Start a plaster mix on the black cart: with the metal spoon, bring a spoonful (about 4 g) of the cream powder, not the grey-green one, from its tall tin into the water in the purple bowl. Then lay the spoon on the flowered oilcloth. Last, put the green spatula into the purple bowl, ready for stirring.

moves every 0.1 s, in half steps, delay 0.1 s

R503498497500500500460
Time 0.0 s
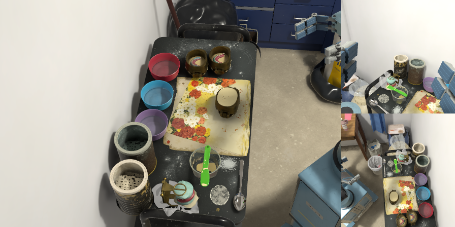C554 R572734469410508457459520589120

R499504497503496497460
R491512496505490493460
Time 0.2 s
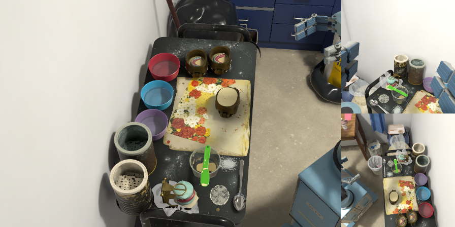C554 R572735468411509456458520589100

R481526494509480489460
R471540491515472484460
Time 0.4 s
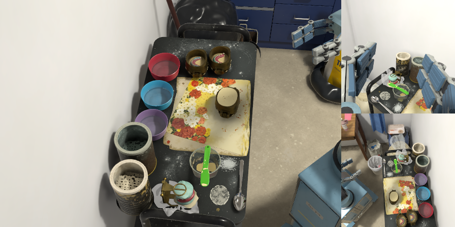C554 R570737468414514450453519586064

R462552487519468480472
R456564480522464479500
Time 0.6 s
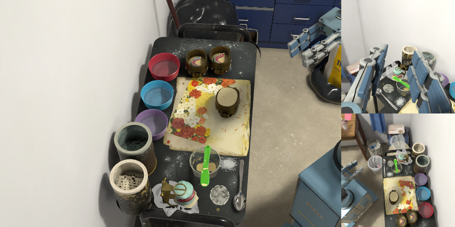C554 R565743467422523442444518581036

R450574473525462480500
R448584468526460483500
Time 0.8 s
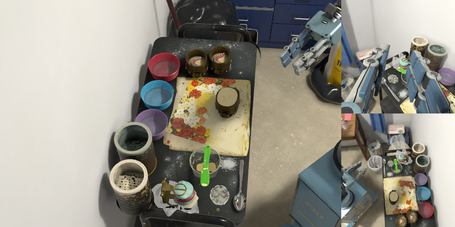C554 R560751464433533434434515574036

R448592462528462483500
R446598457529462486500
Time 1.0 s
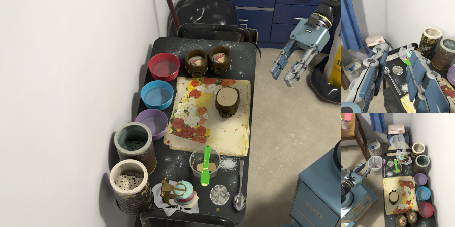C554 R554761460445544428425513565036

R446604452530462489500
R447606449529464492500
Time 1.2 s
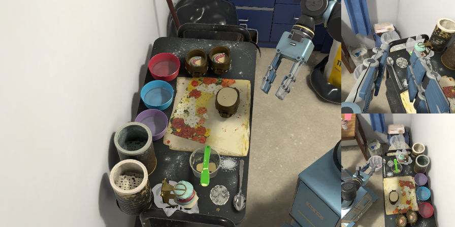C554 R548772456458553427417510555036

R453606446528466494500
R456606443527468496500
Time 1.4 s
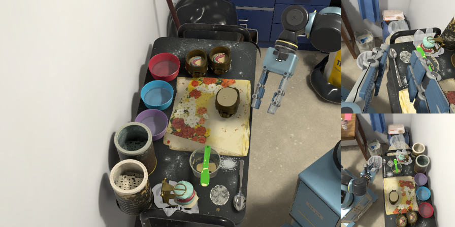C554 R543784450469561428411507545036

R457606440525468497500
R458606438524470499500
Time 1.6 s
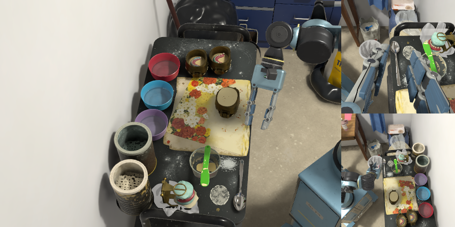C554 R538796444478568430406504534036

R464600440522474500500
R470590445519476501500
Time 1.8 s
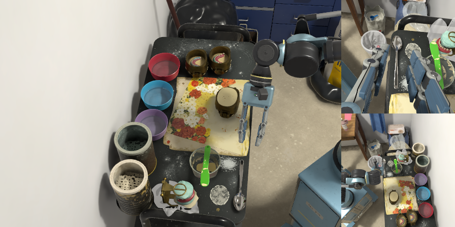C554 R534807437485574434403502525036

R479570457514482502500
R484546470510488502500
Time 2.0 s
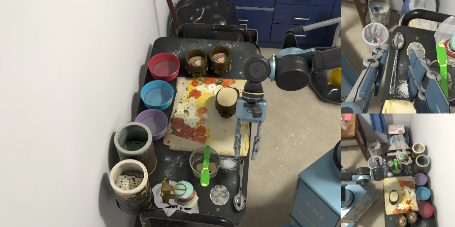C554 R531815433489577437402501518036

R494524483506492500500
hold
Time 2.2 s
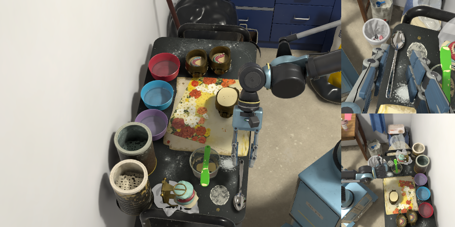C554 R530818431491579439401500514036

R501500498
hold
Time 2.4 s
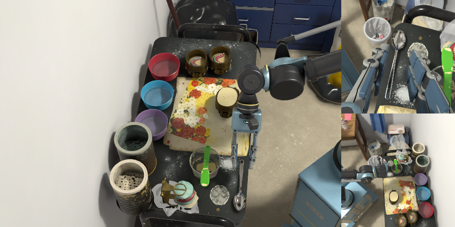C554 R530818431491579439401500514036

hold
R501498496
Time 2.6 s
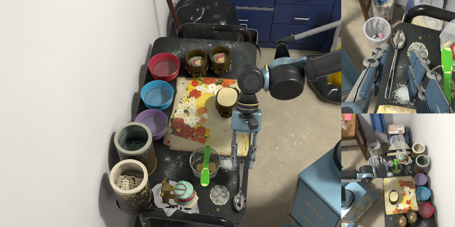C554 R530818431491579439401500514036

hold
R502496494
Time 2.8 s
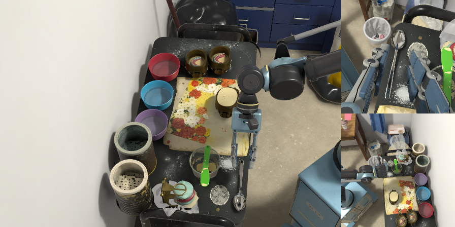C554 R530818430491579439401500514036

hold
hold
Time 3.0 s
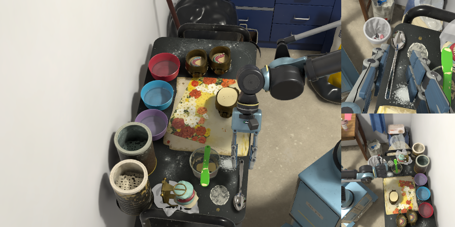C554 R530818430491579439401500514036

R503502499500500500494
R502520501
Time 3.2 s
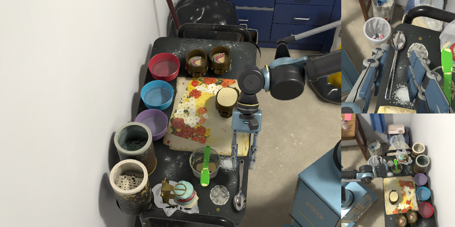C554 R530818430491579439401500514036

R501540503
R500560504
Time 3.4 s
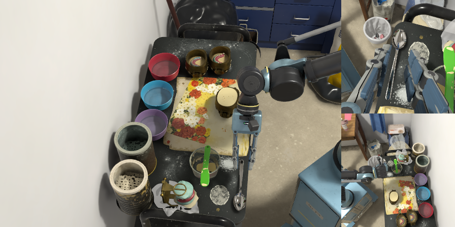C554 R530823431491579439401500514030

R500570506502500501500
R500564504
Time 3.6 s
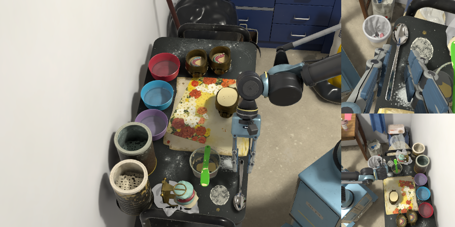C554 R530830432491579439401500514030

R501550503
R501536503
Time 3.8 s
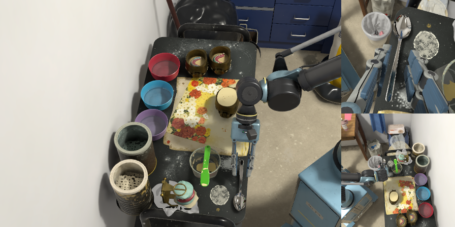C554 R530836432491579439401500514030

R502526501
R501520498
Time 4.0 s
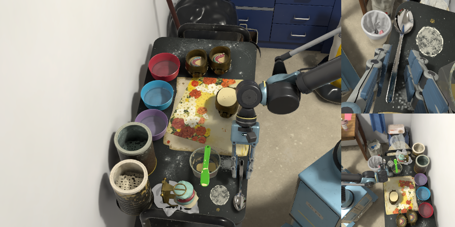C554 R530839432491579439401500514030

R501516498
R501510498
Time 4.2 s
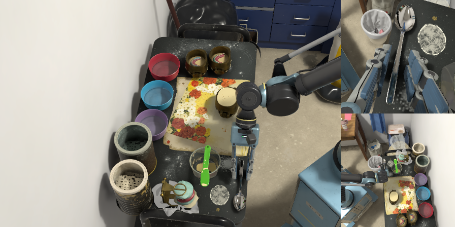C554 R530841432491579439401500514030

hold
hold
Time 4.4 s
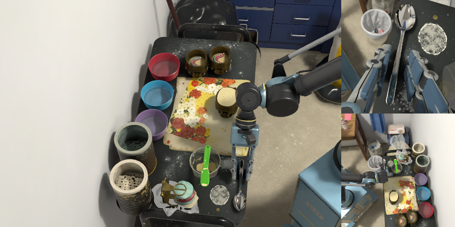C554 R530841432491579439401500514030

R501502498
R501500498500500500490
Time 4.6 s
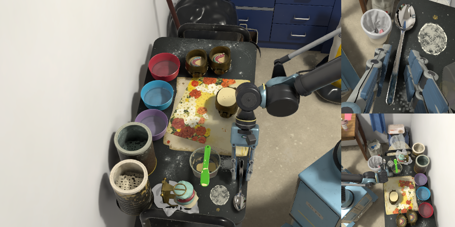C554 R530841432491579439401500514030

R501500498500500500490
R501500498502500501490
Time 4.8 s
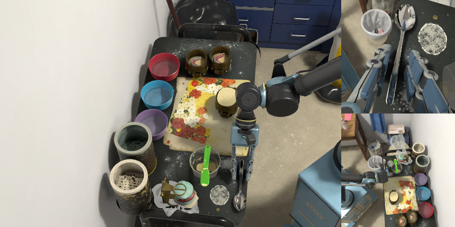C554 R530841432491579439401500514030

hold
hold
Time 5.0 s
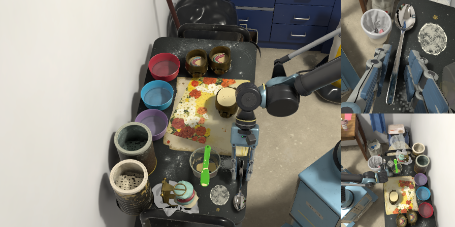C554 R530841432491579439401500514030

hold
hold
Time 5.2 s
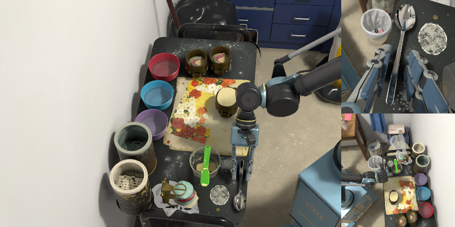C554 R530841432491579439401500514020

R501500498500500500480
hold
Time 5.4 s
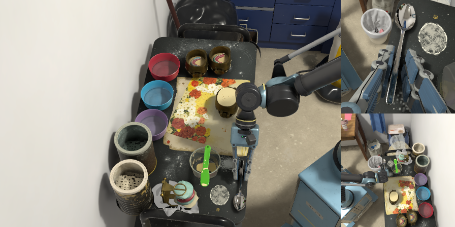C554 R530841432491579439401500514010

R501498498
R501494498
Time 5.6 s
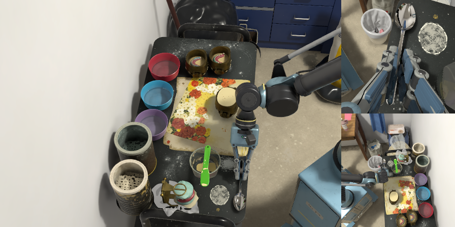C554 R530842432491579439401500514009

R503474497
R501450496
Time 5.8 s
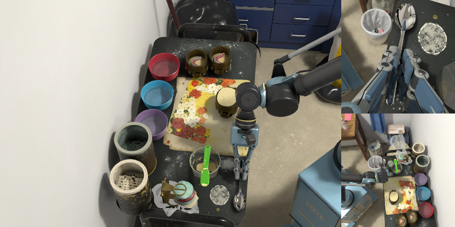C554 R530840432491579439401500514009

R496426499
R487412499499502502500
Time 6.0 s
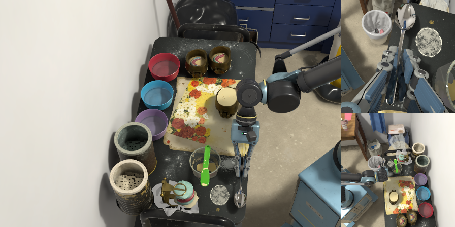C554 R530832432491579440401500514009

R466410499499508502500
R444416499500512500500
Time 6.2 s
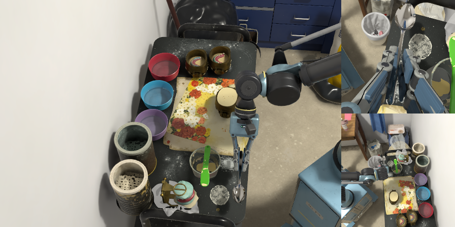C554 R527822433490579440401499516009

R427422499500514500500
R420426500500516500500
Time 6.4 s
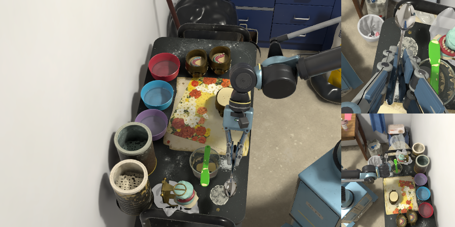C554 R519814433487580441402500521009

R418430501500518500500
R418432501502518501500
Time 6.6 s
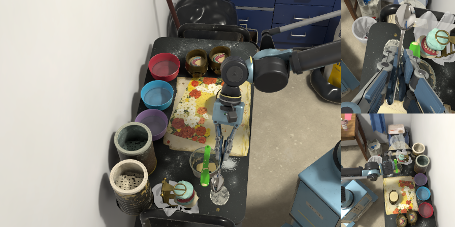C554 R510807434484580442404501527009

R416434500501518503500
R411438501501518503500
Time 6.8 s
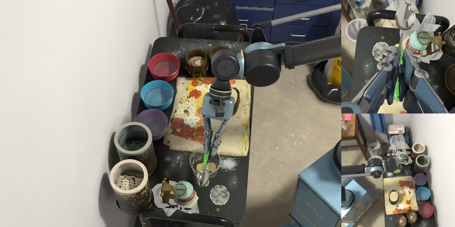C554 R501800434480581444406500533009

R407448501500518500500
R400458501500518500500
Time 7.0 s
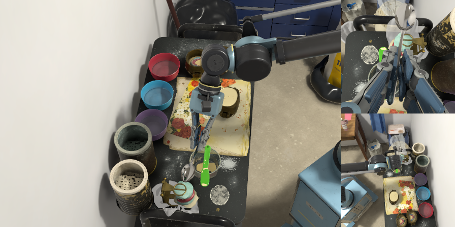C554 R491794435477581446408500539009

R396470501502518501500
R394478500501518503500
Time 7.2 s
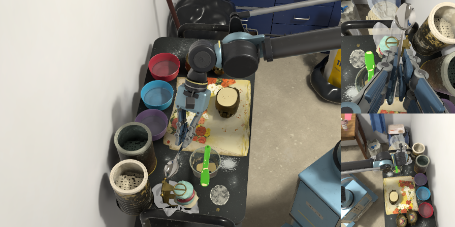C554 R480791435474582448411500545009

R399484500501516503500
R408486499502514501500
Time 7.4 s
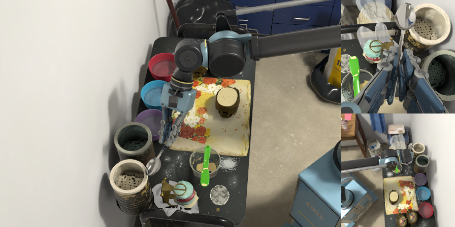C554 R469789436471582450413500550009

R429492499500512500500
R453494498499508502500
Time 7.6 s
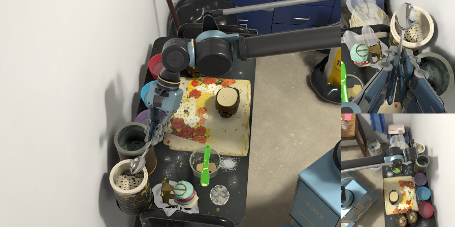C554 R461788436470582452415500553009

R477496499
hold
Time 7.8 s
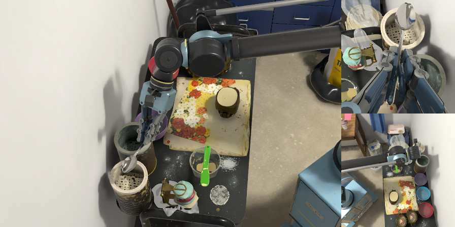C554 R458788436469582452416500555009

R499500497500502500500
hold
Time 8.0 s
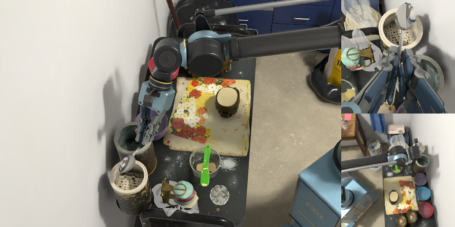C554 R458788436468582452417500555009

R501498498
hold
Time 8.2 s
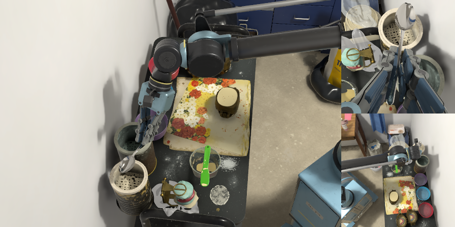C554 R458788436468582452417500555009

hold
hold
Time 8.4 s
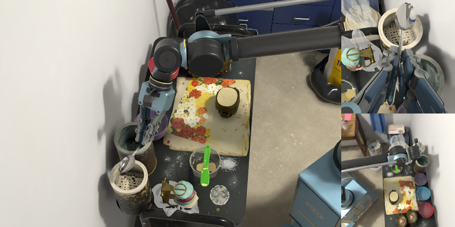C554 R458788436468582452417500555009

hold
hold
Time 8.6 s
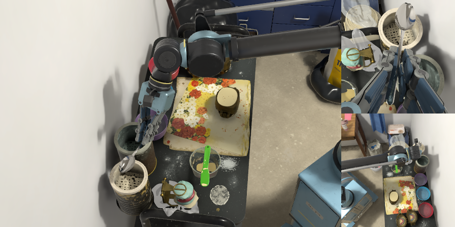C554 R458788436468582452417500555009

R501498498508500497500
R499496493516500493500
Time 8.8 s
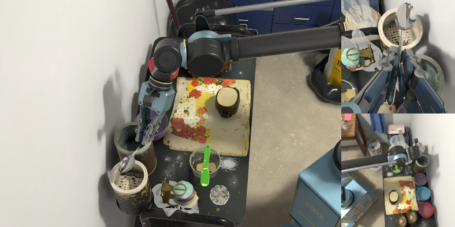C554 R458788436469583454417500555009

R496494488522498487500
R496494488528498485500
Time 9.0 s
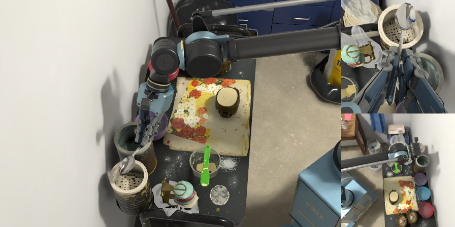C554 R457787435473588461416499555009

R496494488530500484500
R497492486530500484500
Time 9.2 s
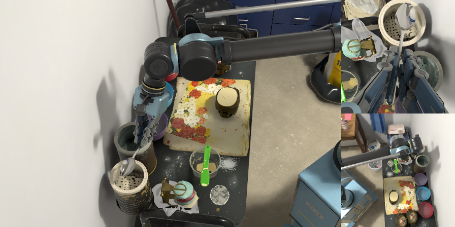C554 R457787434479593471416498554009

R497492486531500482500
R495494485531498482500
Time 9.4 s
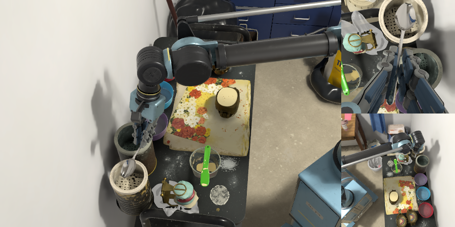C554 R456786433485597481416497554009

R493498484533498483500
R490504481533498483500
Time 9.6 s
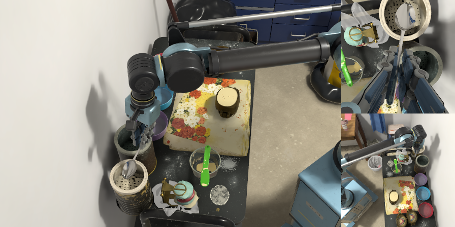C554 R455786432491599493415497553009

R487514473530498484500
R486522471530498484500
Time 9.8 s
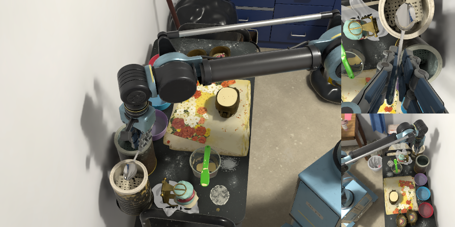C554 R454787429498600504415496552009

R486526471529498486500
R486526471525500486500
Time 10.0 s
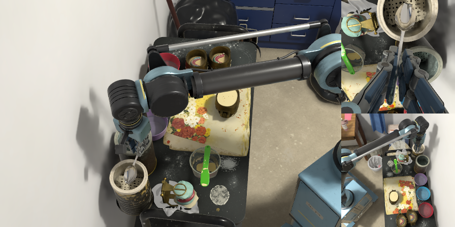C554 R452790427503599515414495551009

R486528475517500490500
R489530480512500492500
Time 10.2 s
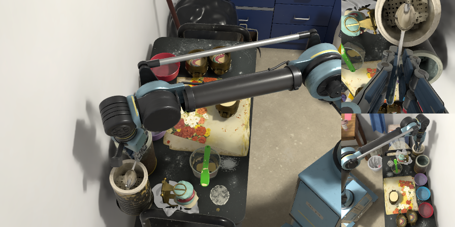C554 R451793424507597522414495551009

R490530481509498495500
R490530481
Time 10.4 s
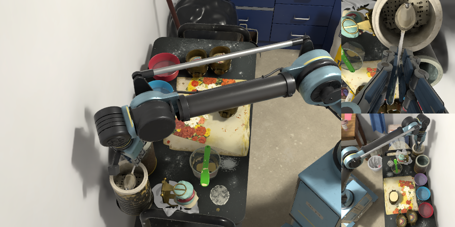C554 R449797422509596525413495550009

R493524486495500502500
R496518490489502506500
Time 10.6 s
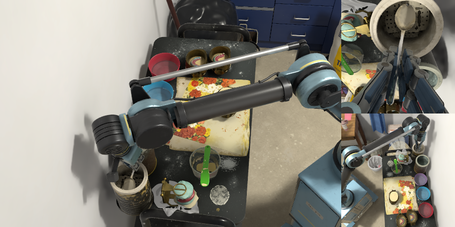C554 R448800421509597524413496550009

R499512493485502509500
R500506496486500507500
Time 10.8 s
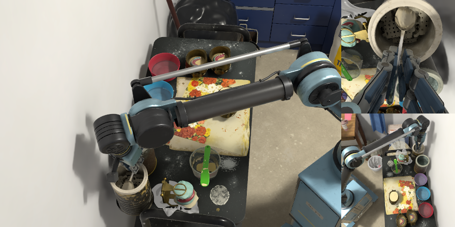C554 R448801420506598519414495551009

R504498501484502507500
R508490507484504508500
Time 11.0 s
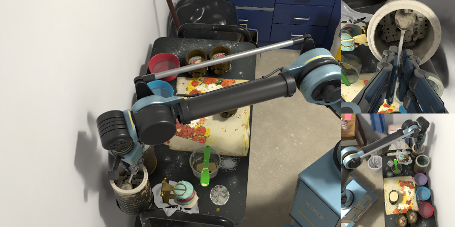C554 R448802420504599514414496551009

R509486515479504509500
R512484518474502511500
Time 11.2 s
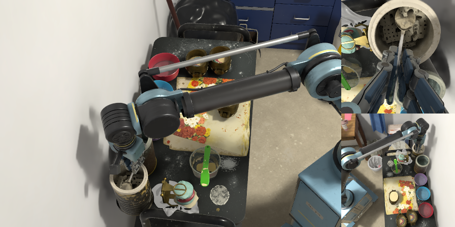C554 R449800422501600507415497553009

R515486521471502514500
R517486522470502516500
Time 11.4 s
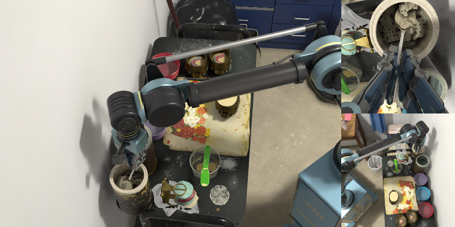C554 R450799424496600496416498554009

R516490524469502518500
R516492524469502518500
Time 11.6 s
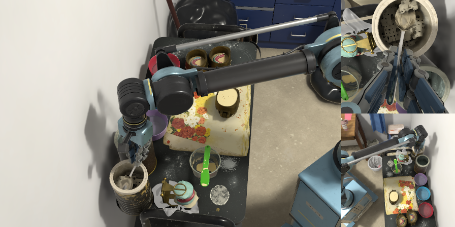C554 R452798427489598485416499555009

R517494526469500518500
R517492526471500518500
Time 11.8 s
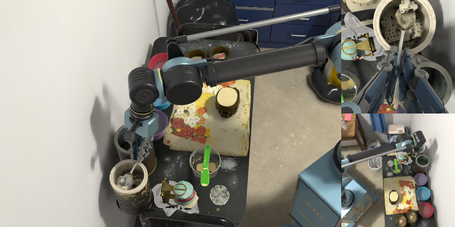C554 R454798430483595474416500555009

R519484527471500518500
R520474525474500517500
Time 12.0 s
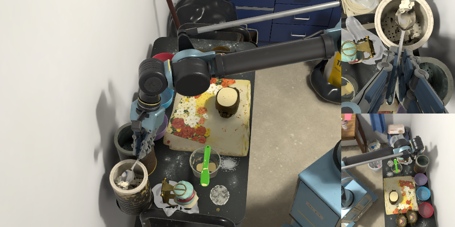C554 R456797433476590464416500555009

R515476521480500513500
R510482513488500508500
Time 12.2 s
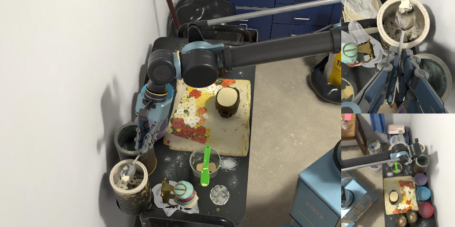C554 R457794435471585457416500555009

R505490504494500504500
hold
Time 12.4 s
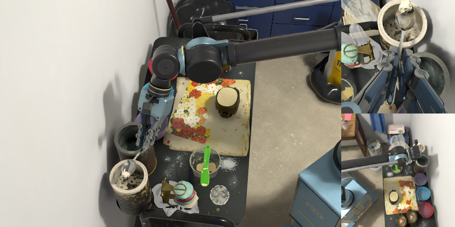C554 R458793436470584455416500555009

hold
hold
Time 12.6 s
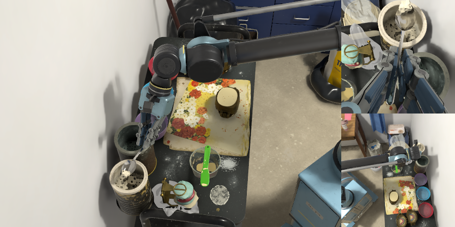C554 R458793436470584454416500555009

hold
hold
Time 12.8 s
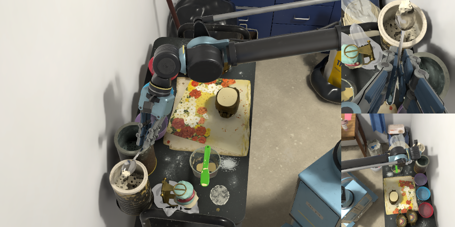C554 R458793436470584454416500555009

R511498515500508500500
R521498532500518500500
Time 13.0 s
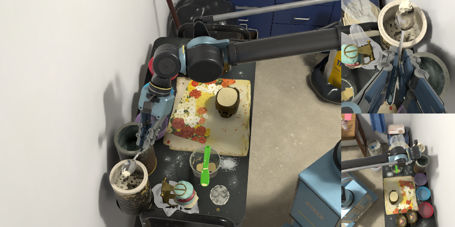C554 R459793437469584455418500557009

R531496547500528500500
R536496555500534500500
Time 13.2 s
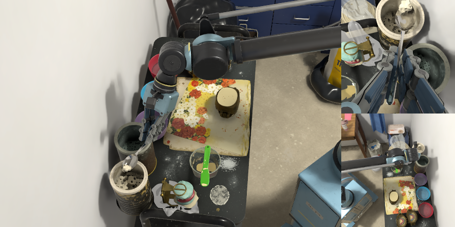C554 R462793442465584458424500565009

R539496563500536500500
R538496565500536500500
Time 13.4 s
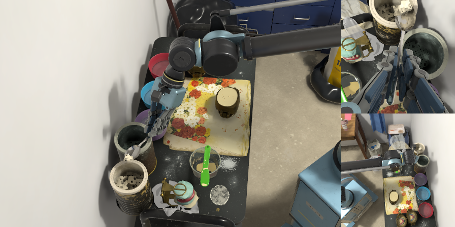C554 R466793449459583463433500574009

R538496565502538501500
R540496566502538501500
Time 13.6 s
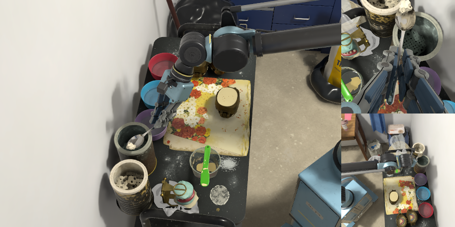C554 R470792457454583469444500583009

R541498564500538500500
R540502566501536498500
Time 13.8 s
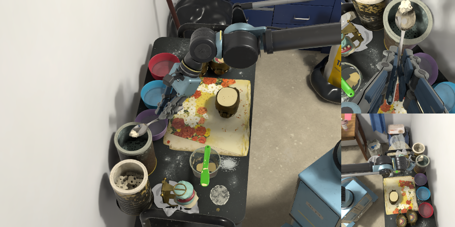C554 R474792464450583475456500590009

R536518566503532499500
R530536564503526499500
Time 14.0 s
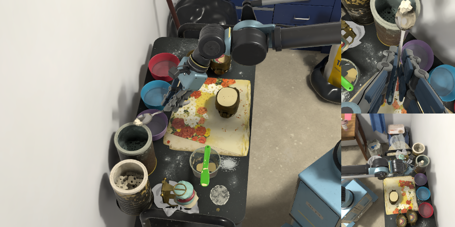C554 R478794471448584482467500594009

R521552556501518498500
R512562546501510496500
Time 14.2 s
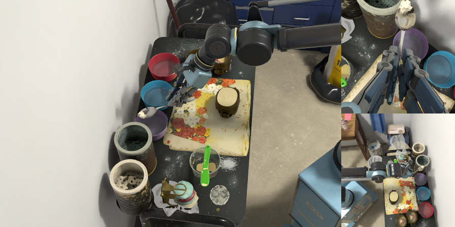C554 R481800477447584485474501597009

R508568540
R505566535503500497500
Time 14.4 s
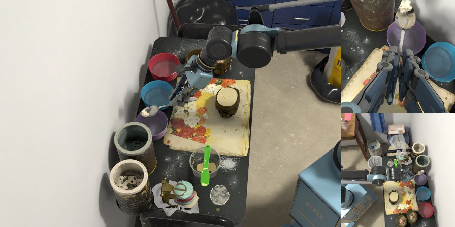C554 R482807482448584486475500597009

R504554527501500496500
R503538519501500496500
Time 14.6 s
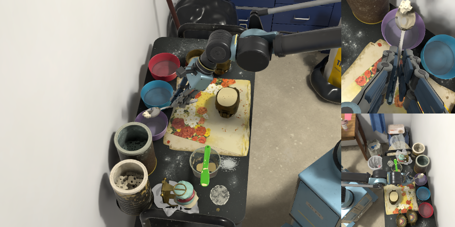C554 R482814485449585487475500597009

R503518508
hold
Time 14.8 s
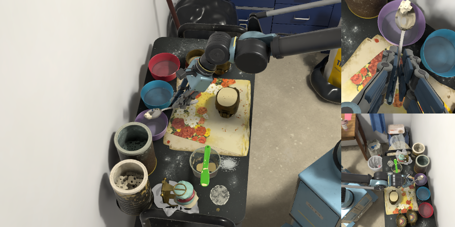C554 R482816486450585487475500597009

hold
hold
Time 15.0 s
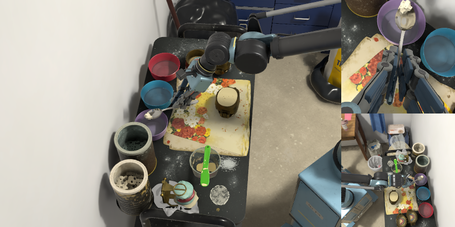C554 R483816486450586487475500597009

R501498498
R501498498502500501500
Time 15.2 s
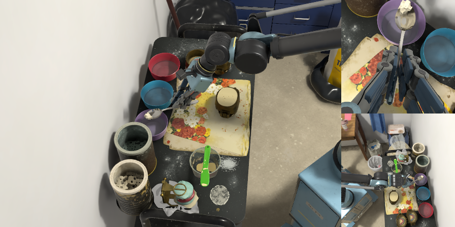C554 R483816486450586487475500597009

R501496498508498497500
R499494497516496493500
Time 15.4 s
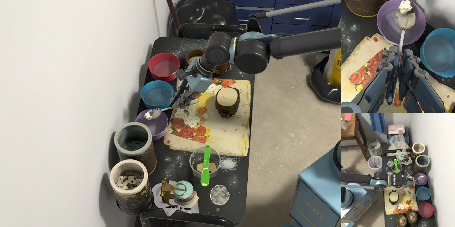C554 R483816486451586489475498597009

R497494497528494490500
R498494495535492488500
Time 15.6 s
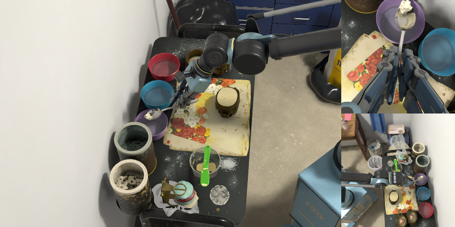C554 R482816486454589496472490596009

R498494495541490484500
R495492496545488484500
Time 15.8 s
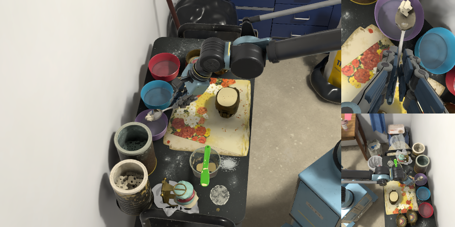C554 R482816486459591508468478592009

R495492496549486485500
R497492497548484487500
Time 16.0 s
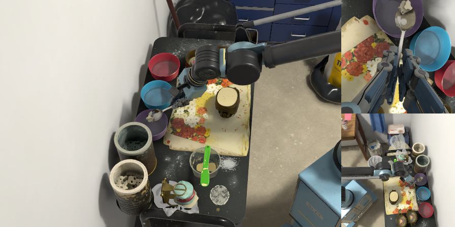C554 R481815486464591522461464585009

R497496497548480493500
R497500497546476497500
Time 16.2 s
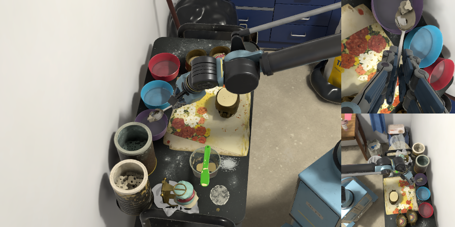C554 R481814486465587535454452575009

R498502495545474501500
R498500495544472503500
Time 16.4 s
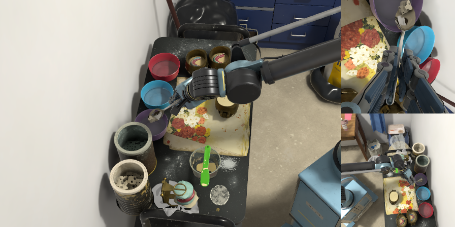C554 R480815486462580546448440561009

R498500495544472503500
R499502497544474503500
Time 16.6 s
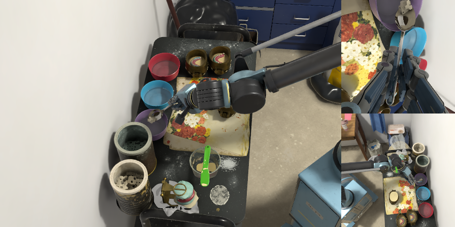C554 R480815486456572554442431544009

R497502497544474503500
R500500496544474503500
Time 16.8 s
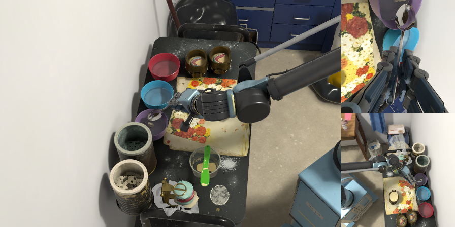C554 R480815486450562560439425526009

R500500496538476502500
R500500496532480502500
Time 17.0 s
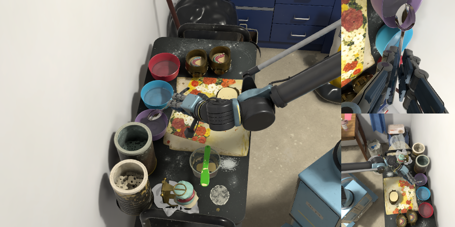C554 R479815486443552564438422509009

R499500497523486501500
R501500498514492502500
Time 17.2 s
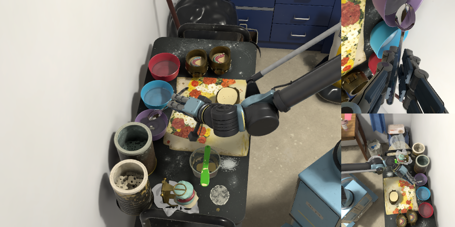C554 R479816485440546565438421498009

R501498498506496500500
hold
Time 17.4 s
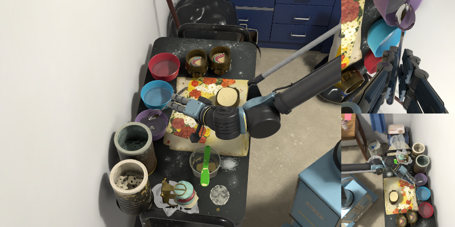C554 R479816485438544565438421495009

hold
hold
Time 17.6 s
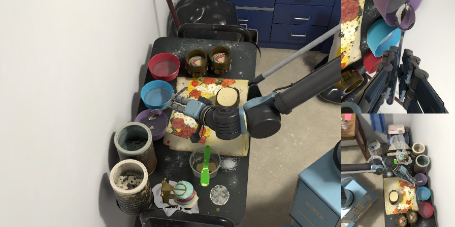C554 R479816485438544565438421495009

hold
hold
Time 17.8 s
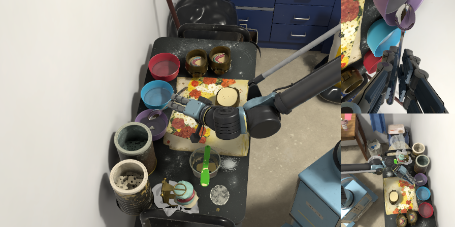C554 R479816485438544565438421495009

hold
hold
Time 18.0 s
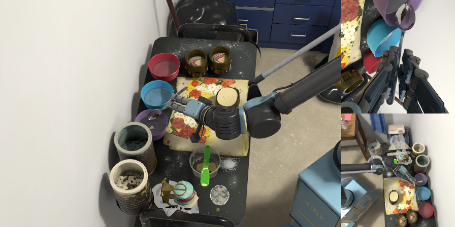C554 R479816485438544565438421495009

R506494502492498499500
R511490509484498498500
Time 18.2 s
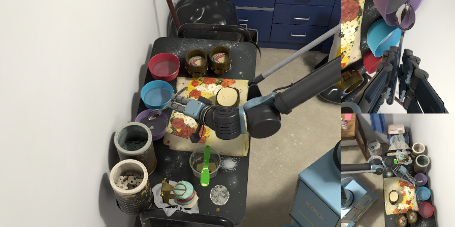C554 R479815486438546564438422496009

R519484518474496496500
R523480522465494495500
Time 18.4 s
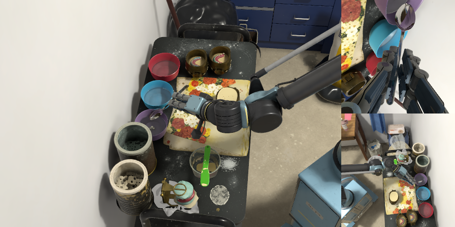C554 R481814488438552559437423503009

R529476529457492494500
R533474531453492494500
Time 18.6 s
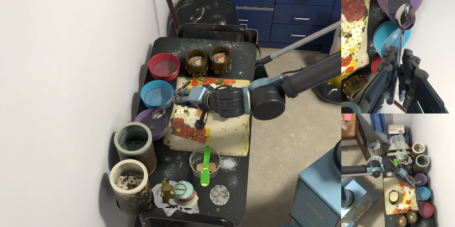C554 R484812491438563548435425513009

R532472532451492493500
R530474532451492493500
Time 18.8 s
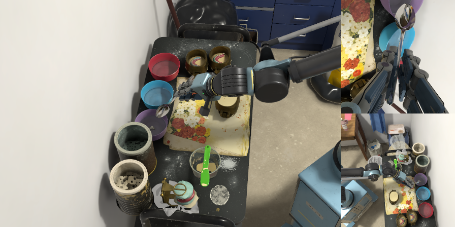C554 R487810494439572533432431525009

R527484530452490489500
R524496527454488486500
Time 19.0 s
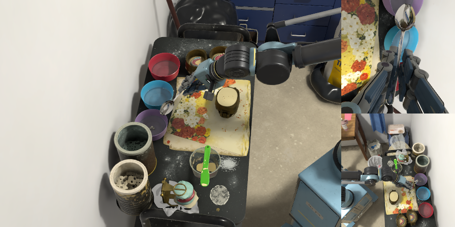C554 R490808498440578517429438534009

R518514525458484481500
R513528520460480477500
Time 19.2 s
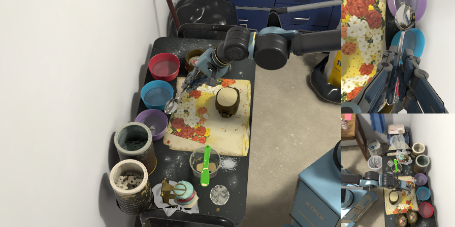C554 R492809500445583501423449539009

R510536519460478475500
R510540519461478474500
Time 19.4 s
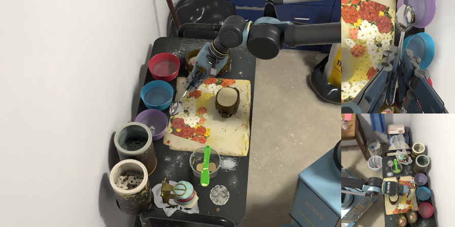C554 R493813502452586484417461539009

R510540519461478474500
R510540519461478474500
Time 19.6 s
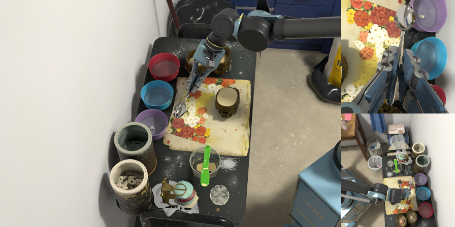C554 R494817505462587468411474537009

R510542519461478474500
R510546517465480475500
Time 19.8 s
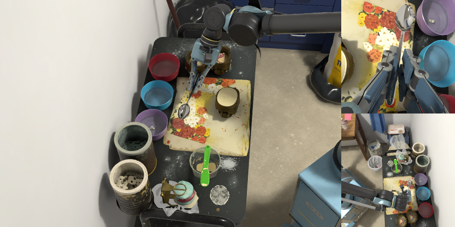C554 R495821507472584453406487533009

R508554512475486481500
R504564506487490488500
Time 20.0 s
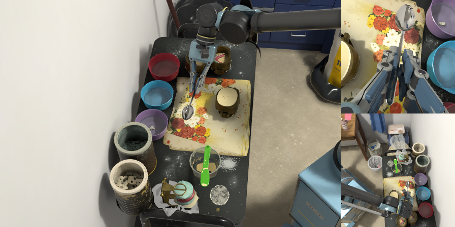C554 R496826508480580443404496529009

R502564501
R501556498500498496500
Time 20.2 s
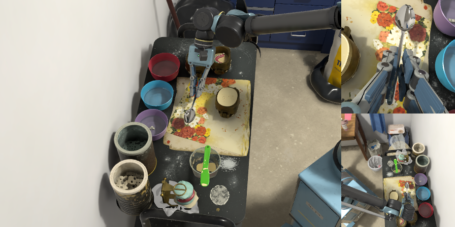C554 R496834509483579441404499527009

R501540498501500498500
R500528500
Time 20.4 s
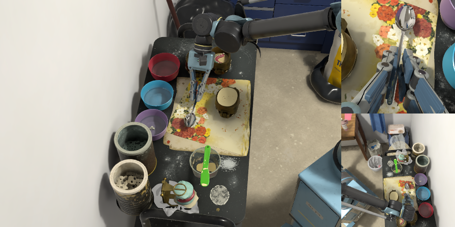C554 R496839508484579441404500527009

R503514499
hold
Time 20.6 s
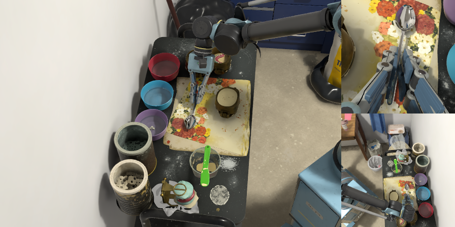C554 R496841509483579441404500527009

hold
hold
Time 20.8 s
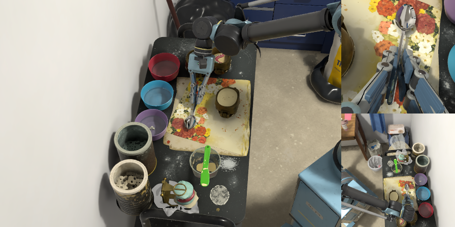C554 R496841509483579441404500527009

R501498498500500500518
hold
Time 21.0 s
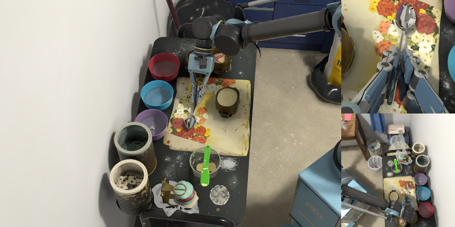C554 R496841509483579441404500527015

hold
hold
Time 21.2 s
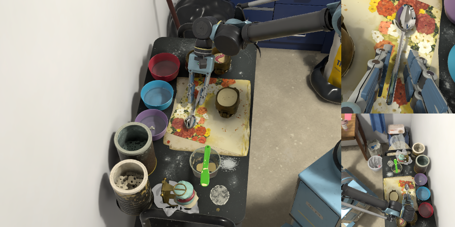C554 R496841509483579440404500527028

R501484498
R501460498
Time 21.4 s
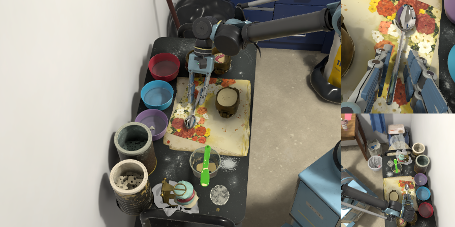C554 R496840509483579441404500527028

R501436496
R502418490
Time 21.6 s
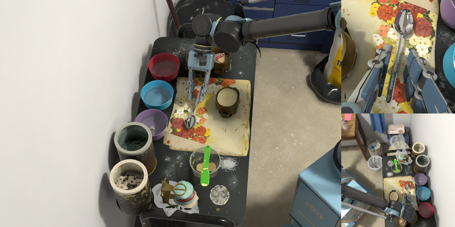C554 R496833509484579441404500527028

R501416470500498500514
R501426440497496501500
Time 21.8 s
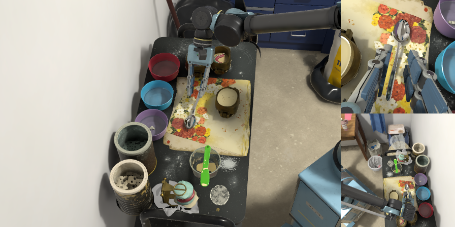C554 R496824506484579441403500526028

R500442414497494501500
R503454398497494501500
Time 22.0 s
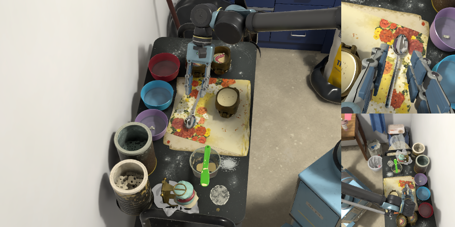C554 R496818498485578440403500524042

R507464391495492502500
R513470389495492502500
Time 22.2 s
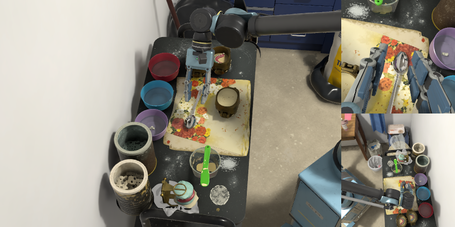C554 R496814486487578439402500521042

R515476388495492502500
R520482387496492500500
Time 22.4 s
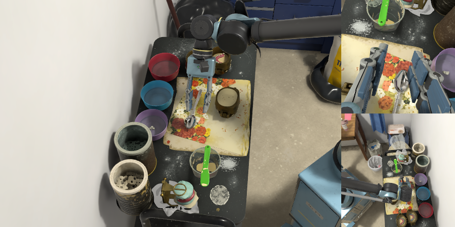C554 R498812474488577437402500518042

R523490391496492500500
R527496395494492500500
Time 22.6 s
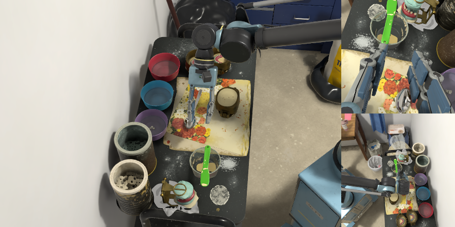C554 R500811463490576436401500515042

R524498413494494500500
R519500437496496500500
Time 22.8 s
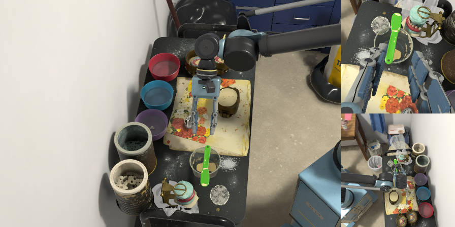C554 R502811453492575435401500513042

R512500464
R507500483
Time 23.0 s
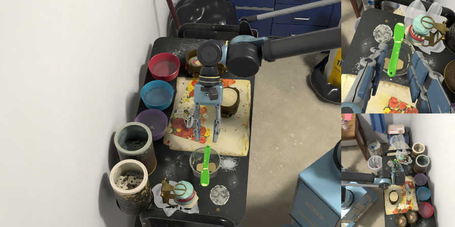C554 R503811449492575434401500512042

hold
hold
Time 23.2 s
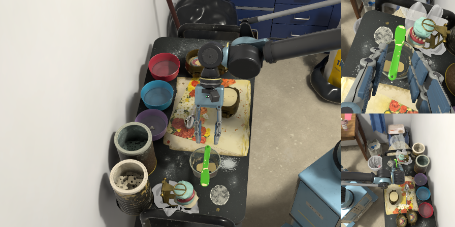C554 R504811448492575434401500512042

hold
R499514491500500500491
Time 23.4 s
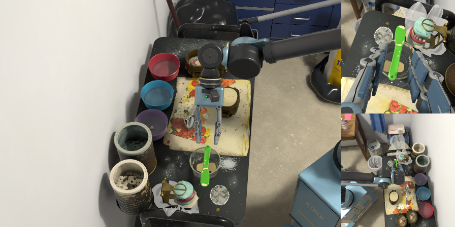C554 R504811448492575434401500512042

R499532482
R497544475500502500500
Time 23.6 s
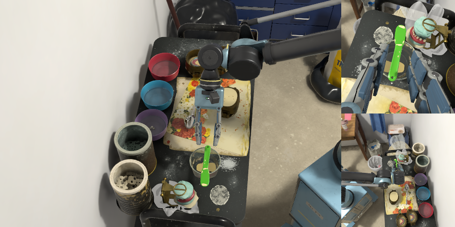C554 R503814447492574434401500512032

R499546476
R500540483
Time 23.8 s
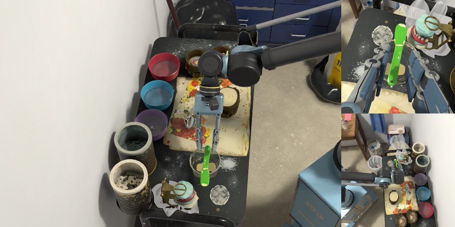C554 R503820444492574434401500513033

R500530489
R500524496500502500500
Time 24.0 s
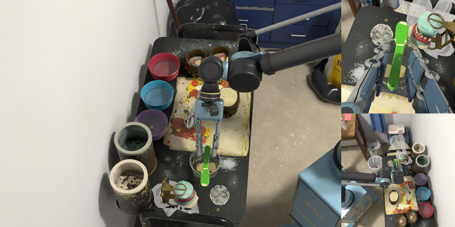C554 R503823443492574434401500513033

R501520498
hold
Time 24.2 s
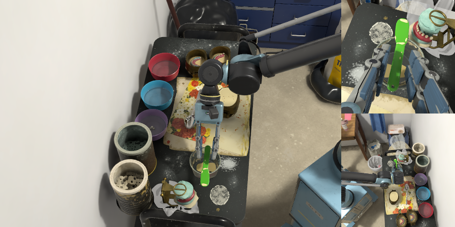C554 R503826443491574434401500514033

hold
hold
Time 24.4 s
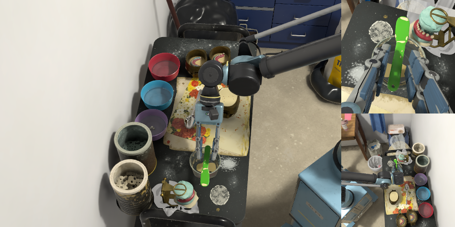C554 R503826443491574434401500514033

R501500498500500500467
hold
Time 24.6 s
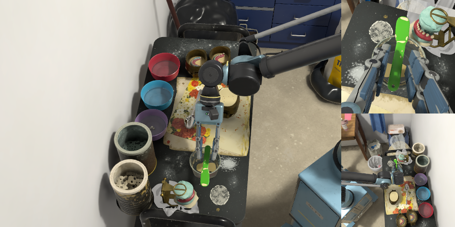C554 R503826443491574434401500514032

hold
hold
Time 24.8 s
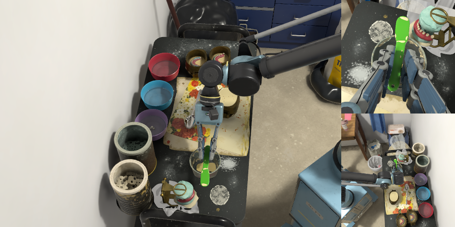C554 R503826443491574434401500514018

hold
hold
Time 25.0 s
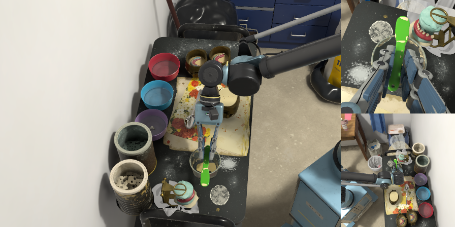C554 R503826443491574434401500514018

R503484499
R503462499
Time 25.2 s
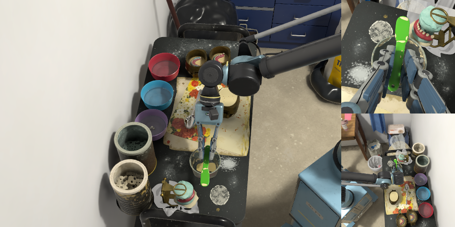C554 R503825443491574434401500514018

R498448506502504501500
R489446517503510499500
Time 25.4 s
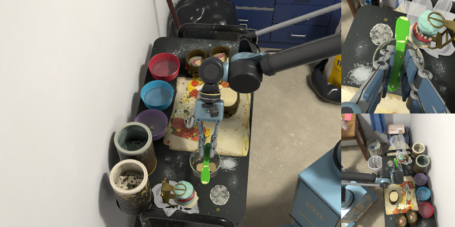C554 R503820444490575434401500515018

R479458535505520498500
R470478553508528497500
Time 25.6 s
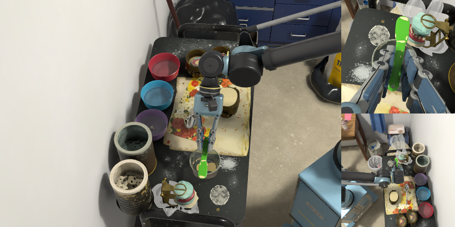C554 R501815448487576436402501521018

R465492561508532497500
R462498562509536495500
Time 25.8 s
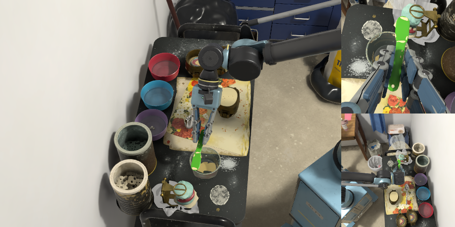C554 R497814455481578440405502532018

R464498563509536495500
R463498565510534496500
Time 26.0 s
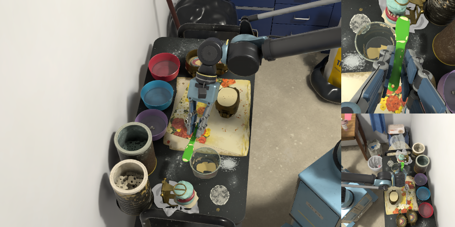C554 R493814461476580445410503544018

R463498565510536496500
R463496565510536496500
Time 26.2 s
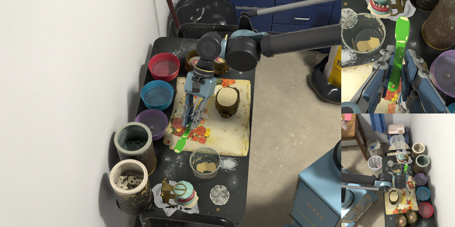C554 R489814469471582451417503555018

R465496566510536496500
R463496565510534496500
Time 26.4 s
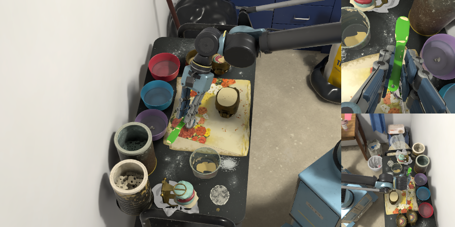C554 R485814476467584458425503566018

R465498561510534497500
R467498560510534497500
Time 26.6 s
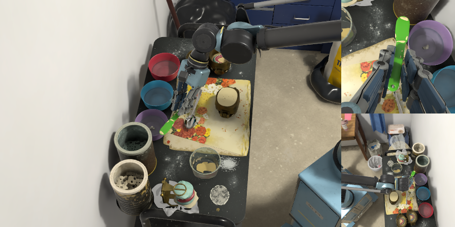C554 R482814483463586465433502574018

R473496552508528497500
R479496535505520498500
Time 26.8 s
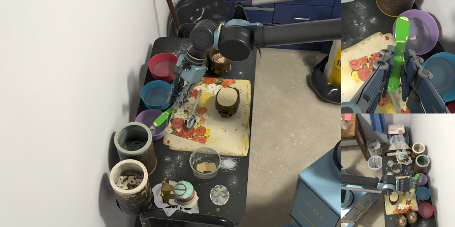C554 R479813489461588471442501581018

R488498519504512500500
hold
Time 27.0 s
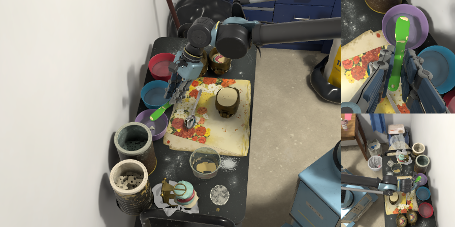C554 R477813491460588474446500584018

hold
R501498498
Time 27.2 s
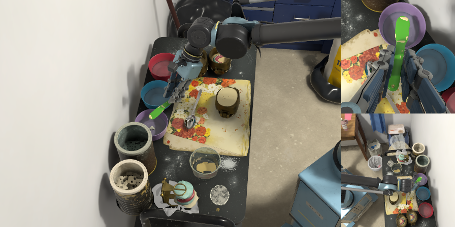C554 R477813492460588475446500584018

hold
R497500497501500496500
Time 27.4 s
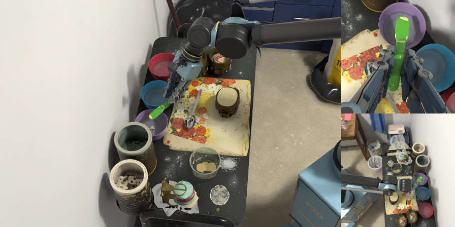C554 R477813492460588475446500584018

R492504493506500491500
R487510488511500483500
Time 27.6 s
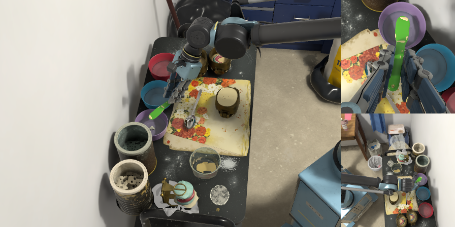C554 R476814491463590476446500584018

R483516484515500478500
R479518483517500474500
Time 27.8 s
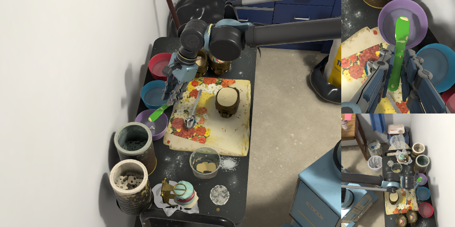C554 R474816490470594481446500584018

R476516484517500474500
R480518485515500478500
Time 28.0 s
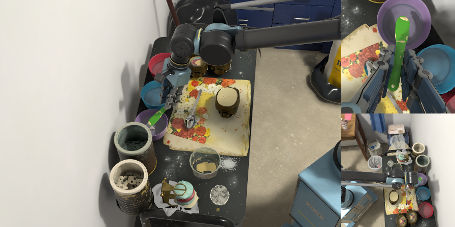C554 R472818488480597487446500584018

R484520487510500487500
R487522488505500493500
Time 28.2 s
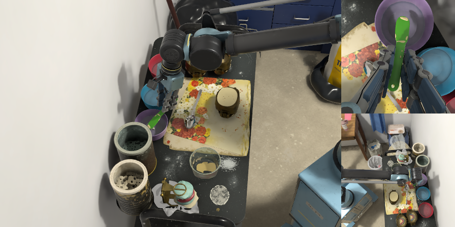C554 R470820487485599491446500584018

R489522489
R491522490
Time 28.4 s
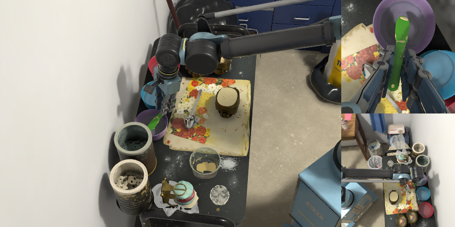C554 R468823486487599492446500584018

R492520493
R493514495
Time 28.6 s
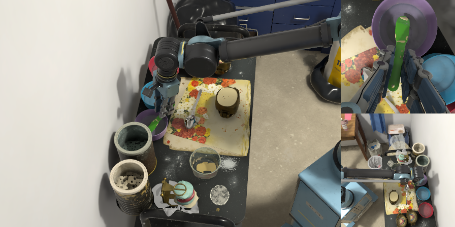C554 R467826486487599492446500584018

hold
hold
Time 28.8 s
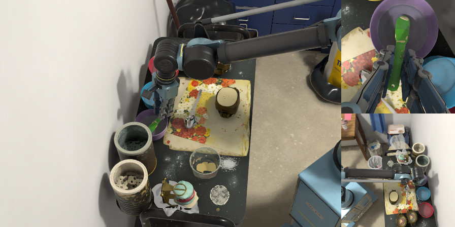C554 R467826485487599492446500584018

hold
hold
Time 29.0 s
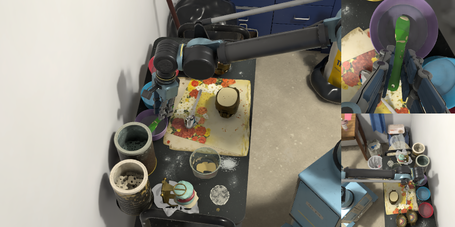C554 R467826486486599492446500584018

hold
hold
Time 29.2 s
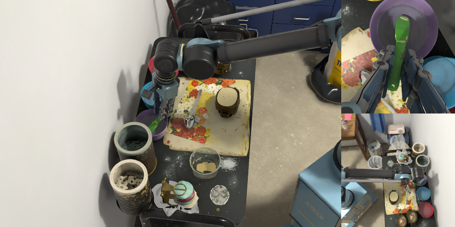C554 R467826486486599492446500584018

hold
R501498496500500500516
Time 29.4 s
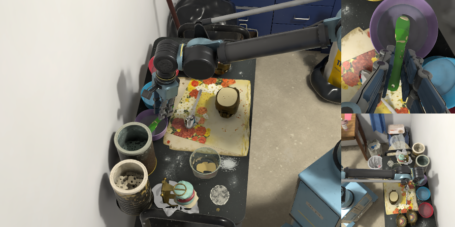C554 R467826486486599492446500584018

hold
R501498498
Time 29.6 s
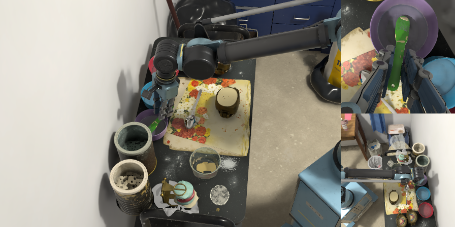C554 R467826485486599492446500584033

hold
R503490499499500502500
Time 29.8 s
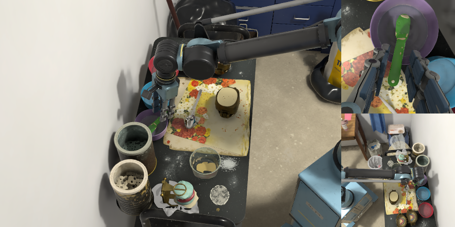C554 R467826485486599492446500584034

R506470500496500505500
R514454502494500510536
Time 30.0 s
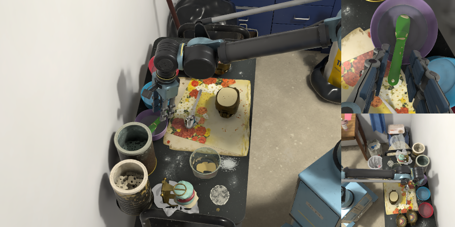C554 R467824486485598490446500584034

R527446502489500517500
R546444497485500522500
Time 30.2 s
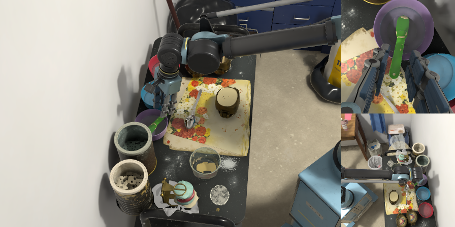C554 R470818486479597487446500584047

R567446495483500526500
R579450491482500527500
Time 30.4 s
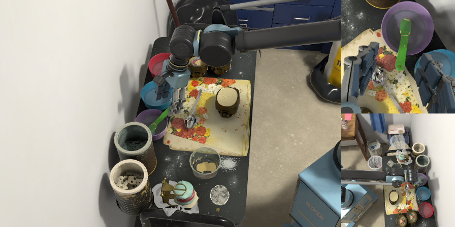C554 R476813485470594481446500584070

R580454489482500527500
R569460489484500524500
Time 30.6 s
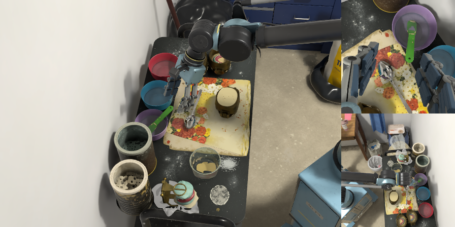C554 R485808484461589475446500584070

R551470492489500517500
R530482495494500510500
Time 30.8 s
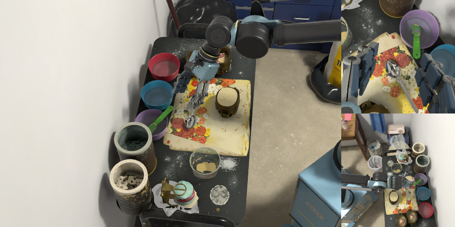C554 R491804484455584471446500584070

R514492497
R505496498499500502500
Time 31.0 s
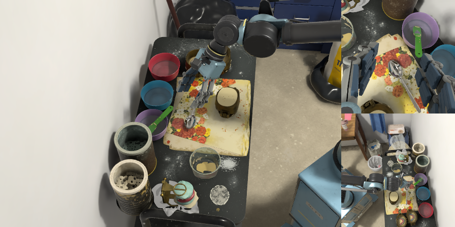C554 R492804483453583470446500584070

hold
hold
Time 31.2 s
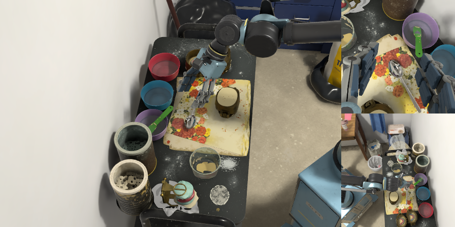C554 R492803483453583470446500584070

hold
hold
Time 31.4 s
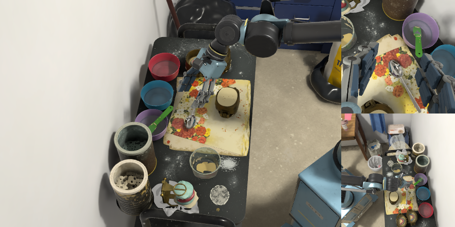C554 R492804483453583470446500584070

hold
hold
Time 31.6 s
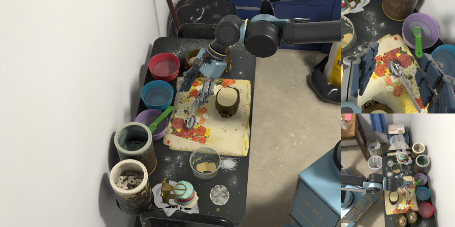C554 R492804483453583470446500584070

hold
hold
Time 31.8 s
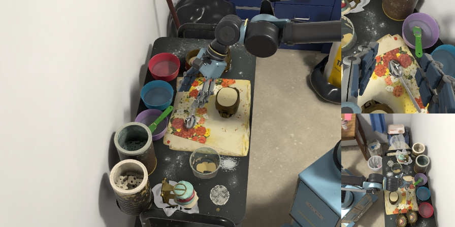C554 R492804483453583470446500584070

hold
hold
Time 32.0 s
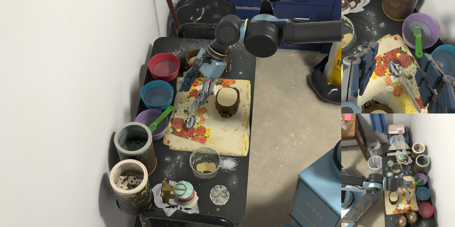C554 R492804483453583470446500584070

hold
hold
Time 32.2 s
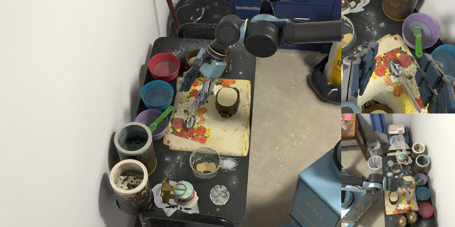C554 R492804483453583470446500584070

hold
hold
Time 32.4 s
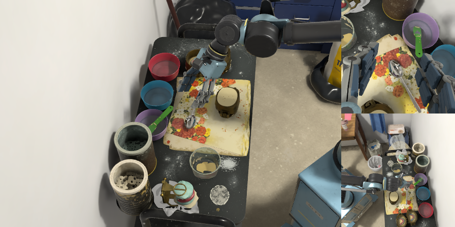C554 R492804483453583470446500584070

done
